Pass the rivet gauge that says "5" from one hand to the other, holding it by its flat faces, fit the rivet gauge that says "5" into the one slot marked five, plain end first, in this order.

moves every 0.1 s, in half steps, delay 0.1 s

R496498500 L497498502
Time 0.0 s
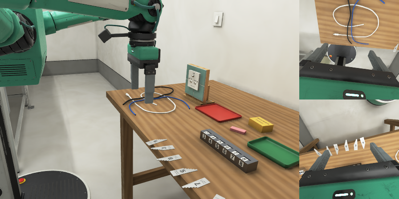C520 R496551394500600501466499594110e425486334 L494525517500600500535499406110e437491589

R503502498499496498500 L493508492497502495500
R512508493498488497500 L490522478491504489500
R525516488497480495500 L487540459485506481500
R535522485496474493500 L483554448477508476500
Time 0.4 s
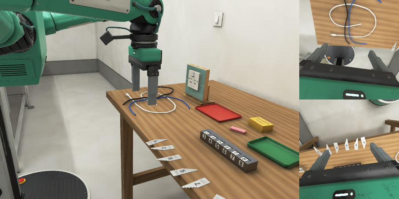C520 R498552393501600500461500592110e425487334 L493528514506600496533494406110e437493590

R539524483495470491500 L480560440473508472500
R537526484496468489492 L479560438473508472492
R535526485496468489500 L479556438473510472500
R535526485496468489490 L479554438471512473490
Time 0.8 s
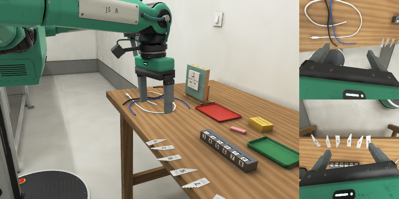C520 R507558390508600498442506581102e429493333 L490541501524594477524472407102e435504596

R533526486495468491500 L482550439471512473500
R533526486495468491491 L483548441469512474491
R531526485494468490500 L484544442469512476500
R527526487496468489491 L485540444468512479491
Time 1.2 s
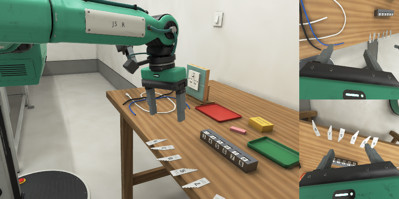C520 R515564386514599498425512565083e431500333 L486552488538581456508450414083e434518599

R525524491496468489500 L486536446468514479500
R525526491495468491490 L487532448466514480490
R524526489495468491500 L488528449465514483500
R522526490497468490491 L492522452466514484491
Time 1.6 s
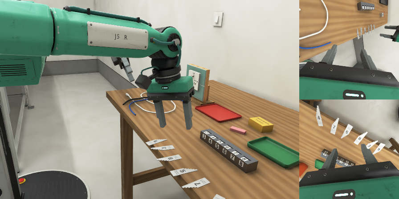C520 R521570384522598499413519545064e432504333 L484559477543563435492431428064e430536600

R520524491496468489500 L494516456464514485500
R519526494494468490491 L496512459462514489491
R518526495494468490500 L498506464462516494500
R516526496497468490491 L500498468462516498491e500508496
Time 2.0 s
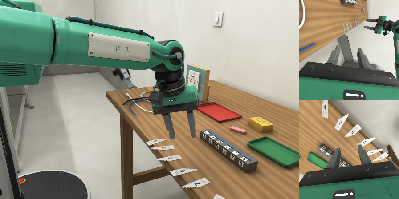C520 R526576383528596502407527523046e432505333 L483563467540540417479416450046e426551599

R513526495497468490500 L505490472463514503500e510486497
R511526496495470491500 L509484479464510509500e507504487
R510524497495470491495 L515478485464504513495e492546477
R506526499497468490500 L515476490467500518500e479574470
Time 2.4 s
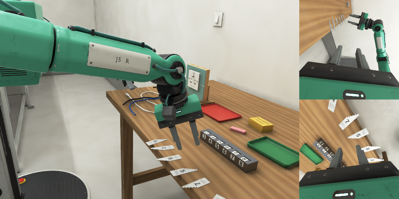C520 R529582382534594507406534501032e432506333 L486561462531518407479405475032e426553597

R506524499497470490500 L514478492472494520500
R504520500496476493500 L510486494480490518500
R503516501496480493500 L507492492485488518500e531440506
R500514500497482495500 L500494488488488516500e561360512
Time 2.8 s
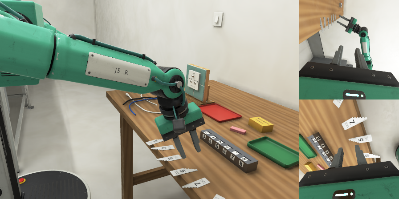C520 R531587381537592511410539482032e432507333 L489558460534505406493401492032e424561593

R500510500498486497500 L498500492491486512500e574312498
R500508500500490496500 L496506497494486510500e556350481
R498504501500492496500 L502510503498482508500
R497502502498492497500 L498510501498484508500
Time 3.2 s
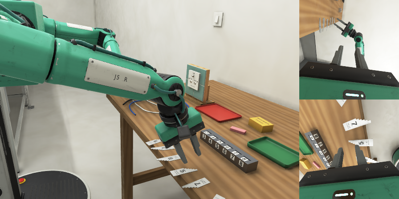C520 R531590381539591514413541473032e432507333 L489559459543503410503400498032e436530593

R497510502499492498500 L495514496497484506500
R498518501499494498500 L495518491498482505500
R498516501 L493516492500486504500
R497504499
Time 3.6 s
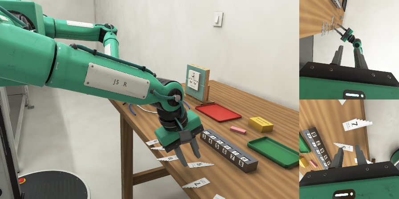C520 R531593382539591515415542468032e432508333 L489563458554504416507400500032e440524588

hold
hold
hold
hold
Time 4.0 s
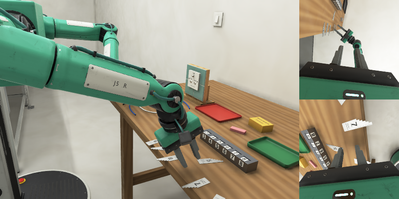C520 R531593381540591515415542468032e432509333 L489563458555504417508400500032e440523587

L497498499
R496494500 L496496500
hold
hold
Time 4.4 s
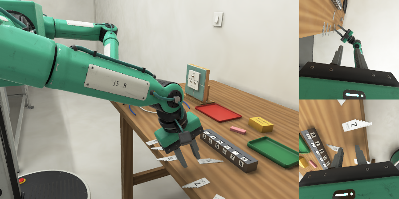C520 R531593381539591515415542468032e432509333 L489563457555504417508400500032e441523587

hold
R513496511502502499488 L491502496499496498500
R532494521501506497500 L483508491499492498500
R550496529501510497500 L478516485501488497500
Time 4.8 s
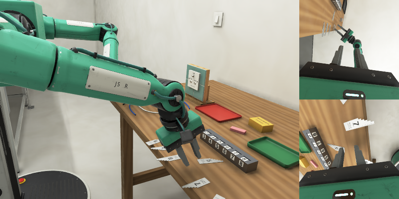C520 R533592383540590515415543469020e433511332 L488563457556504418507400500032e441523587

R563498536502512495500 L475518484501484497500
R568506540502518492500 L472522483502484499500
R564514538503522489500 L473524485502484499500
R543520529501518490500 L474524487501482497500
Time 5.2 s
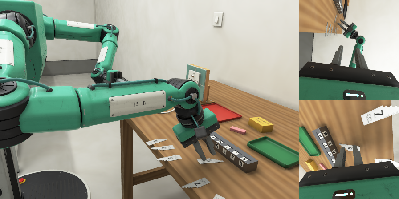C520 R547594390545589512414546479020e438539338 L483568453565504424506400500032e444524580

R521520513501512493500 L474526487501482497500
R505514504 L474526487501484497500
R498508501 L475526489499484498500
R496506505 L478528489499484498500
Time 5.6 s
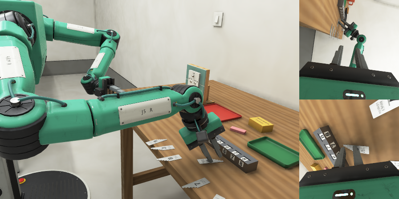C520 R551597392549587510415550486020e442548344 L478573450574503432504400500032e445531572

R494506510 L479530491501482497500
R489504522 L479530491501482497500
R485504531 L480530493501484497500
R482506542501502502500 L482530492501484497500
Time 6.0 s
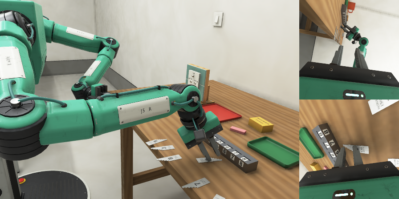C520 R550597395549586509415550485019e442549344 L474580448581502442503400501032e445541565

R478506547 L483532494501482497500
R475506550 L480534493499482498500
R474504549500500500500 L481534495500484500500
R474506551500502500500 L481532495500484500500
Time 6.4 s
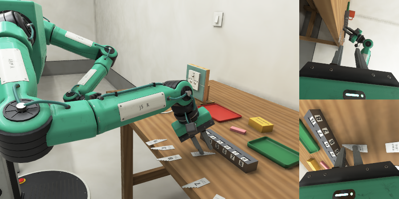C520 R547597403549587509414550486019e443551345 L470587447588500452501400501032e443551558

R474506551 L482532496501484497500
R475506550 L485530497501486497500
R473504547 L487526498500488500500
R477506540503502501500 L490518499500490500500
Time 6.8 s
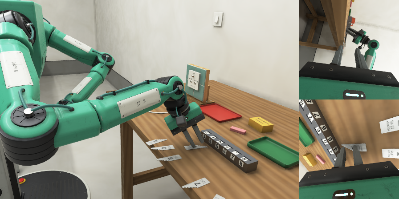C520 R542597413550587508414550487019e444554348 L467594446593499462500400500032e440560551

R481504531 L493510499
R489504517500500500500 L496504500500496500500
L498502501500498500500
hold
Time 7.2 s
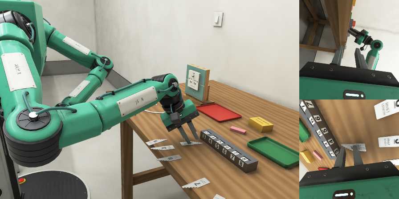C520 R539597418550586508414550488020e445557350 L466596445594500466500400501032e438564548

hold
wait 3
L499498503
hold
hold
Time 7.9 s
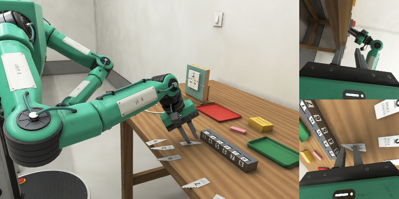C520 R539597418550586508414550488020e445557350 L466596446594500466500400500032e438564548

hold
R493504508
R489504517501502502500
R483504528
R478506535500504500500 L498498501
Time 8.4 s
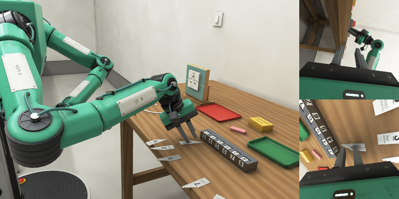C520 R538597420549587507414550489019e445557350 L466596446594500466500400500032e438564549

R473504542500504500500
R467504548501504502500
R464504550501506502500
R460506547500506500500
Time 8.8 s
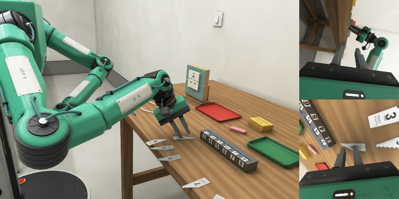C520 R533597428550587506414550492019e447561353 L466596446594500466500400500032e438564549

R457504547500506500500
R455504543500506500500
R452504541500506500500
R449504535501504502500
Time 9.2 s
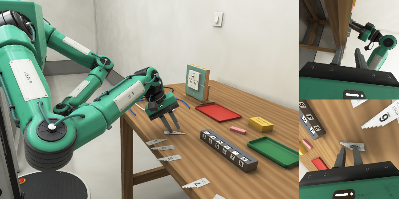C520 R525597437550586503414551496019e448565358 L467596446594500466500400500032e438564548

R445506533501504502500
R444504527501506502500
R442504523501506502500
R440504520499506503500
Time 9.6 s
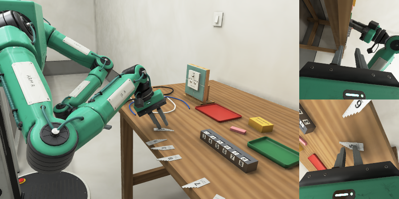C520 R515597442550586502414550500019e447569360 L467596446594500466500400500032e438564548

R439504513498504501500
R439504509501504502500e482518501
R447504504501504502500e483516498
R455504502499504503500e488510500
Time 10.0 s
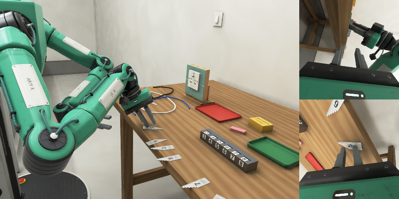C520 R503597445550586500414550503019e445572360 L466596446594500466500400500032e438564548

R469504501498504501500
R478504501
R487504501
hold
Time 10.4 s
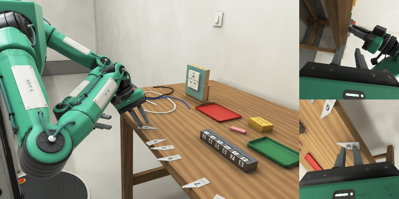C520 R498597445551586498414551505019e443573360 L466596446594500466500400500032e438564548

hold
hold
R496496500
R498488501
R512486498
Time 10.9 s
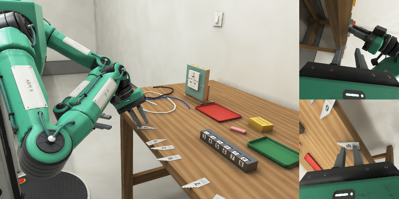C520 R498596445550587498414550505020e443573360 L467596446594500466500400500032e438564548

R527488494
R530496492
R527504494
R514510497
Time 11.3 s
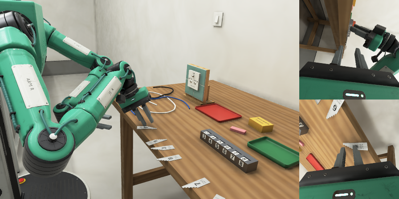C520 R503595444550587498413550504020e445572360 L467596446594500466500400500032e438564548

R504512500
R496508500
R489504501
R482504501
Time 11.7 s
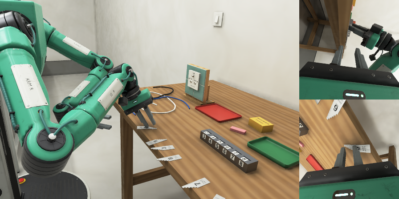C520 R504597443550586498414550505019e445572360 L466596446594499466500400500032e438564548

R473504501
R472504499
R477504499
R484502500
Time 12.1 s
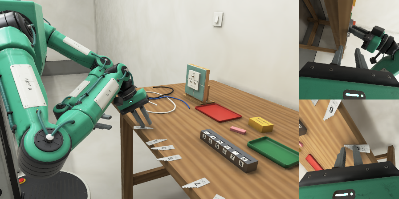C520 R500597443551586499414551505019e443572359 L467596446594500466500400500032e438564548

R491498500
R496490500
R498480501499500503500
R498470501500500512500 L503498498
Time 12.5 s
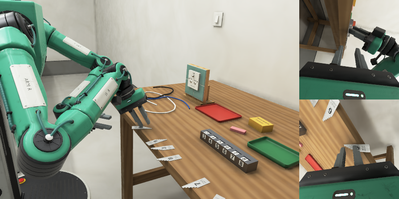C520 R499596443550587498413550505020e443572359 L467596446594500466500400500032e438564548

R497464502500500521512 L510500497
R501456502500500530500e548470517 L516500496
R505446502499500535500e564448512 L519500494
R512434500498500538500e571432513 L521500493
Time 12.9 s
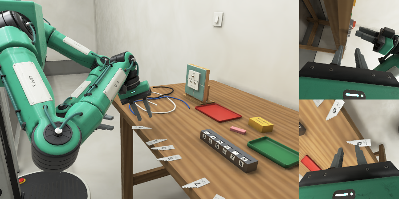C520 R499588443535594498406535504032e449569361 L469596445594499466500400500032e438564548

R517430502499500539500e569430517 L519502494
R526422502501500538500e566424520 L518500492
R532418500500500537500e563420522 L518500492
R539414501500500537500e559414524 L520500491
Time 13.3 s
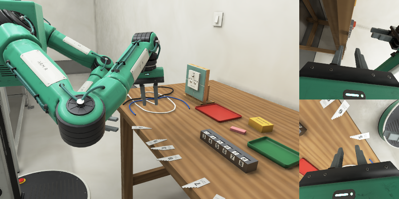C520 R504573443508600497400508504032e464554365 L474597443594499466500400500032e439563547

R542414502499500535500e557398524 L518502492
R538426502499500528500e544402517 L518500495
R528444501499500519500e527426512 L512500498
R514468501500500509500e514460508 L505498497
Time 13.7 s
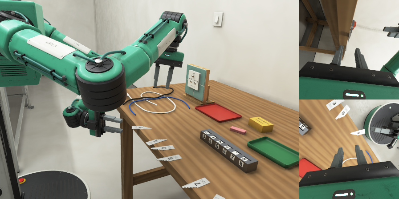C520 R513558443485599496401485504032e475535369 L478597441594499466500400500032e439562545

R504486503
R498496501500500500500
L498498501500502500500
R497498502
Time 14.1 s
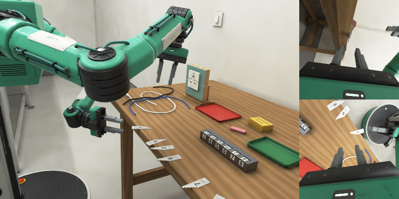C520 R514555443482598496402482503032e477529370 L479597441594500466500400500032e439562545

hold
hold
hold
L516500500
L534504499502498499500
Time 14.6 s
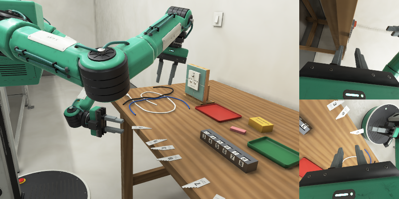C520 R514555443482598496402483503032e477530370 L479597441594500465500400500032e440562545

R498498501 L546502500
L546500500
L536498503
L522498502
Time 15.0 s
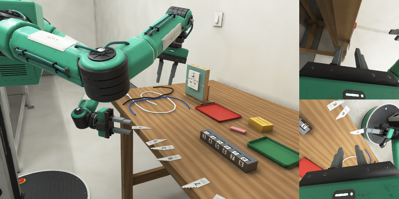C520 R514555443482598496402483504032e477530370 L488598441594500466499400500032e440560544

L508498502
hold
L498498501
L498498501500500500468
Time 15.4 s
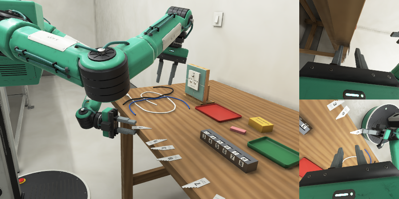C520 R514555443483598496402483503032e477530370 L491598441594500466499400500032e441560545

hold
hold
hold
hold
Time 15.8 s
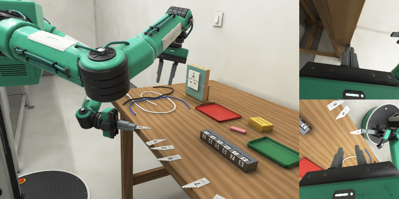C520 R514555443483598496402483503032e477530370 L491598441594500466500400499000e441560545

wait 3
R505494502502500508500e507492508 L497488502
R514492504503498519500e511478512 L495474503501500497500
R520490507504498528500e519462522 L495460503501500490500
R522490506504498532500e522452527 L496450505502500483500
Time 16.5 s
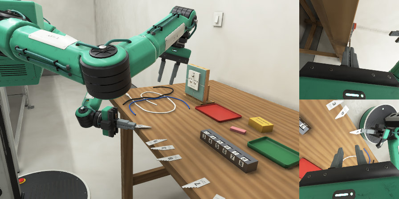C520 R516555443476597497403476503032e478527371 L491596441594499466499400499000e441559545

R517490506506498536500e521452530 L498440505503500476500
R513490507506498536500e519450531 L501432506504500470500
R506492506506498536500e518446533 L506428506505500468500e508484498
R498494505506498536500e517446534 L510430506505498468500e516464496
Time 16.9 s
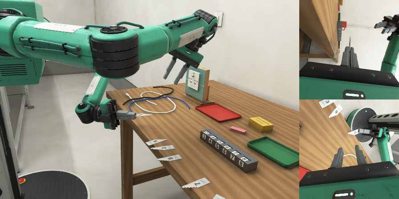C520 R520553444453588500412453500032e482517377 L491585442593485466483401497000e443554546

R492498507506498536500e516446537 L517430509503498469500e518452492
R487500505506498536500e512446539 L520432507503500469500
R480502504506498536500e512446542 L521442509503500473500
R475502505506498536500e514448550 L520452507504500477500
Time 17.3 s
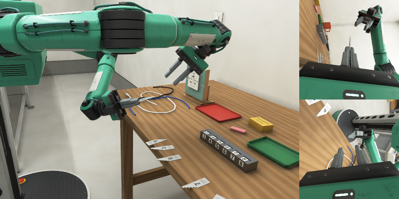C520 R519553445431572502428431496032e485505384 L494570443587466465462408494000e447546545

R475504505506498531500e511454549 L516464505503500485500
R477504504505500525500e509462545 L509476504501500490500
R479504503503500519500e507474537 L504486503501500493500
R482502501502500512500e506480531
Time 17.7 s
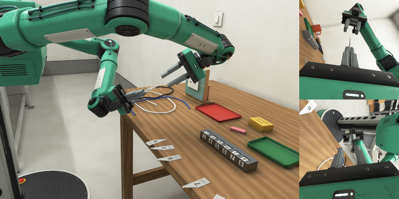C520 R515554446416555504445417492032e487495392 L498563444583456465451413492000e448541545

hold
hold
hold
R497498502498500501500
R494498501
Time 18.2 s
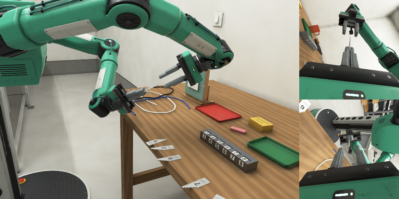C520 R513555446413550505450414492032e487492396 L498563444582455464449414492000e448541544

R480504502e500510491
R467512502499498498500e494518473
R455520502e494528464
R454522503e494532464
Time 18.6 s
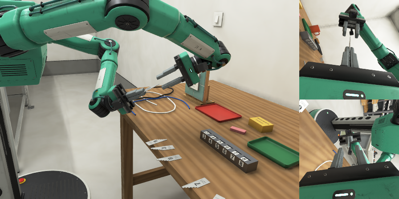C520 R510556446413550504450414492032e487493393 L498563444582455465449414492000e448541545

R464518502498500501500e495528475
R476510502e497518486
R488504502e500512496
hold
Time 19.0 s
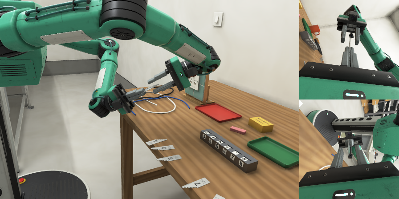C520 R503560446413550503450414493032e485498386 L498563444582455464449414492000e448541545

hold
R497498499500500500468
hold
Re502514499
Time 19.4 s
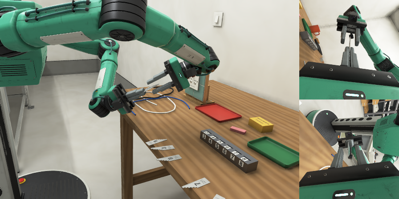C520 R502561446413550503450414492028e485499386 L498563444582455465449414492000e448541545

R497498502
hold
hold
hold
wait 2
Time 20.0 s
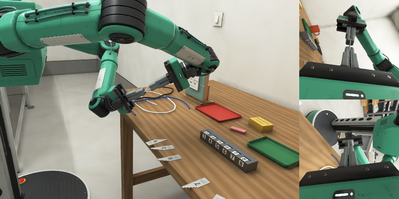C520 R502561446413550503450414492001e485500385 L498563444582455465449414492000e448541545

R495496503
hold
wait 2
L500498500501500502532
R497498502
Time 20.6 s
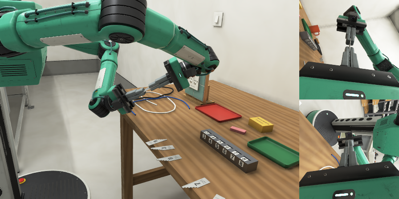C520 R502561446413550503450414492001e485500385 L498562444582455465449414492000e448541545

hold
R497498502
hold
L497498502
R504496500500500496500 L491502505498502501520
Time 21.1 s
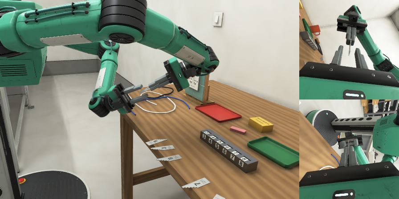C520 R502561446413550503450414492001e485500385 L498562444582456465450414492032e448541545

R514494497501498490500 L480506509497504504500
R528494489504494482500 L468512513497508511515
R543498478505492472500 L458516514493516520500
R556502469507490467500 L451518516491522525514
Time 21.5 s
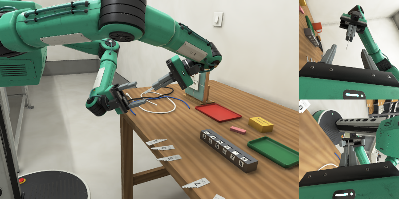C520 R507560445418557502443419489001e485499385 L494565446583460462455411496067e448541547

R565504460508490466500e495486496 L448516517490522526500
R572508453507488467500 L450512516490520526515
R578512447506488465500 L456508515492518523500
R581516444506490465500 L466504512494516517514
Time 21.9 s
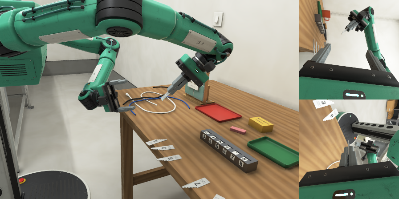C520 R521562436434575500426435480001e483496383 L484568449583473451473404508096e447541557

R579518440507490467500e496504493 L475502509495510512500
R579520440507490467500e498502497 L482500505497506506500
R579522440506490465500
R576524444506490465500
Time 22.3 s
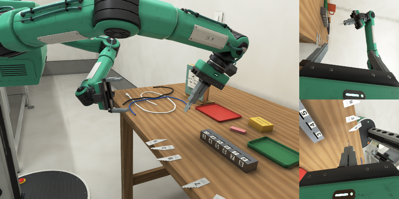C520 R539566423454589500415456472001e482497381 L480569451581478446481402512110e446540563

R573528446506488465500
R567532451507488464500
R557532459507490464500e491512480
R544530469507492467500
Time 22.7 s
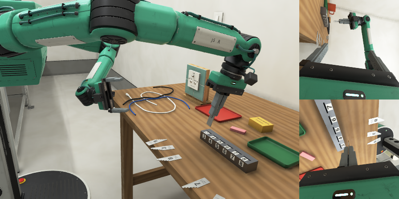C520 R554573412477597502409479463001e481500378 L480569451581478446481403512110e446540563

R531526481504492470500
R518522488504494477500
R509518495501496486500
R502514499501498493500
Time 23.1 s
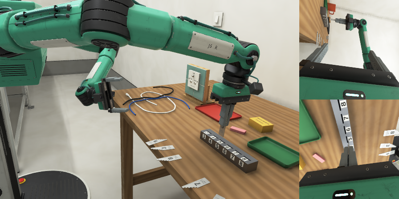C520 R560578408495600505409497458001e478501372 L480569451581478446481403512110e446540563

hold
hold
R498496501
hold
hold
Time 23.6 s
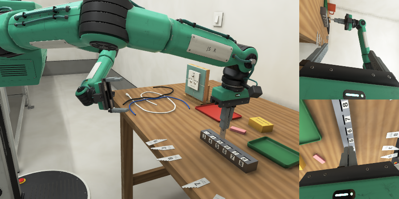C520 R561580408496600505410499457001e478502371 L480569451581478446481403512110e446540563

R498498501501500497500
R499502498
R501506497
R500508500499500498500
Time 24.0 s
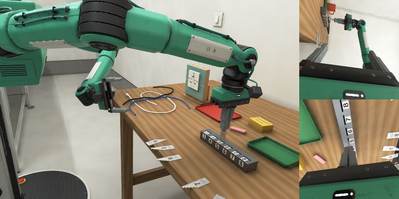C520 R561580408497600505410500457001e478503371 L480569451581478446481403512110e446540563

R498508501
R497508502
R497510499
R498510501
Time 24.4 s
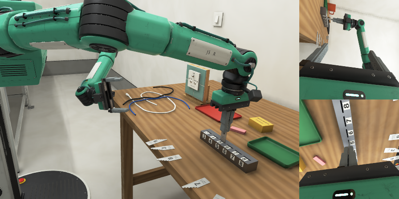C520 R561583408498600505410500457001e478504371 L480569451581478446481403512110e446540563

R498510501
R497508502
R497508502
R497508502
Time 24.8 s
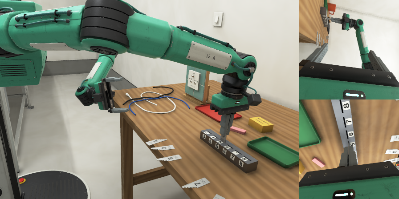C520 R561585408498600505410500457001e478505371 L480569451581478446481403512110e446540563

R498508501
R497508499
R498510501
R498510501
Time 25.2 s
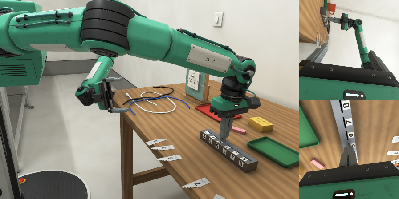C520 R561588408498600505410500457001e479506372 L480569451581478446481403512110e446540563

R497508502e505502509
R498510501e505504509
R498516501e509508511
R498520501
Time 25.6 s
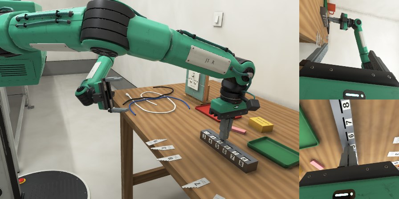C520 R561589408498600505410501457001e479506372 L479569451581477446481403512110e446540563

R498500501
hold
hold
hold
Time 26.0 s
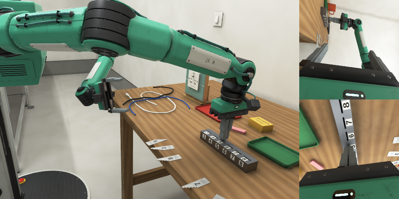C520 R562589408498600505410500457001e479506373 L480569451581478446481403512110e446540563

hold
hold
R498498501
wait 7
R498496501500500500531
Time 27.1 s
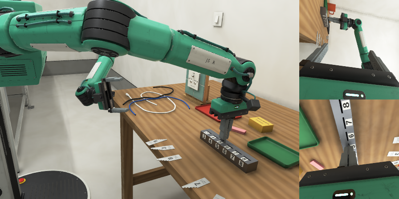C520 R561589408498600505410500457001e479506372 L480569451581478446481403512110e446540563

hold
R497498502
hold
R496496500500500500519
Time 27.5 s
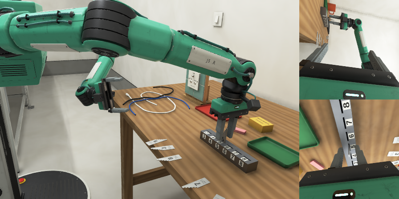C520 R562589408498600505410500457032e479506372 L480569451581478446481403512110e446540563

R498488501
R498474501499500498520
R498454501
R496434500500500500520
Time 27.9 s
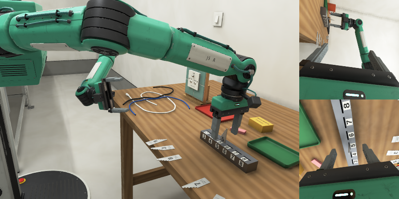C520 R562586408498600505410500457071e479505372 L480569451581478446481403512110e446540563

R497424499
R496422497500500500520e496472500
R497432499e497472504
R496446500
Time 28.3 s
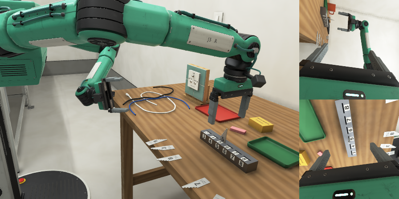C520 R562571407498600505410501457110e477500370 L480569451581478446481403512110e446540563

R498468501
R498484501
R498494501
hold
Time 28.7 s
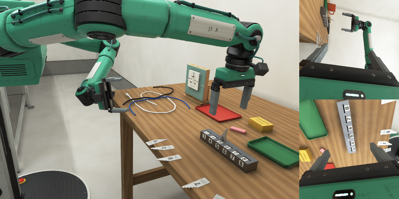C520 R562565407498600505410500457110e476497370 L480569451581478446481403512110e446540563

hold
hold
hold
hold
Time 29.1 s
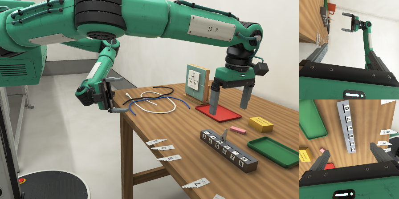C520 R562565407498600505410500457110e476497370 L480569451581478446481403512110e446540563

hold
hold
hold
hold
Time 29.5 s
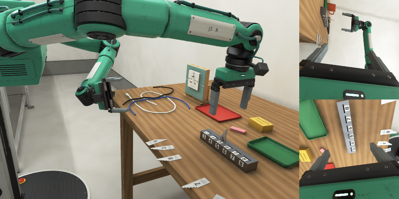C520 R562565407498600505410500457110e476497370 L480569451581478446481403512110e446540563

done
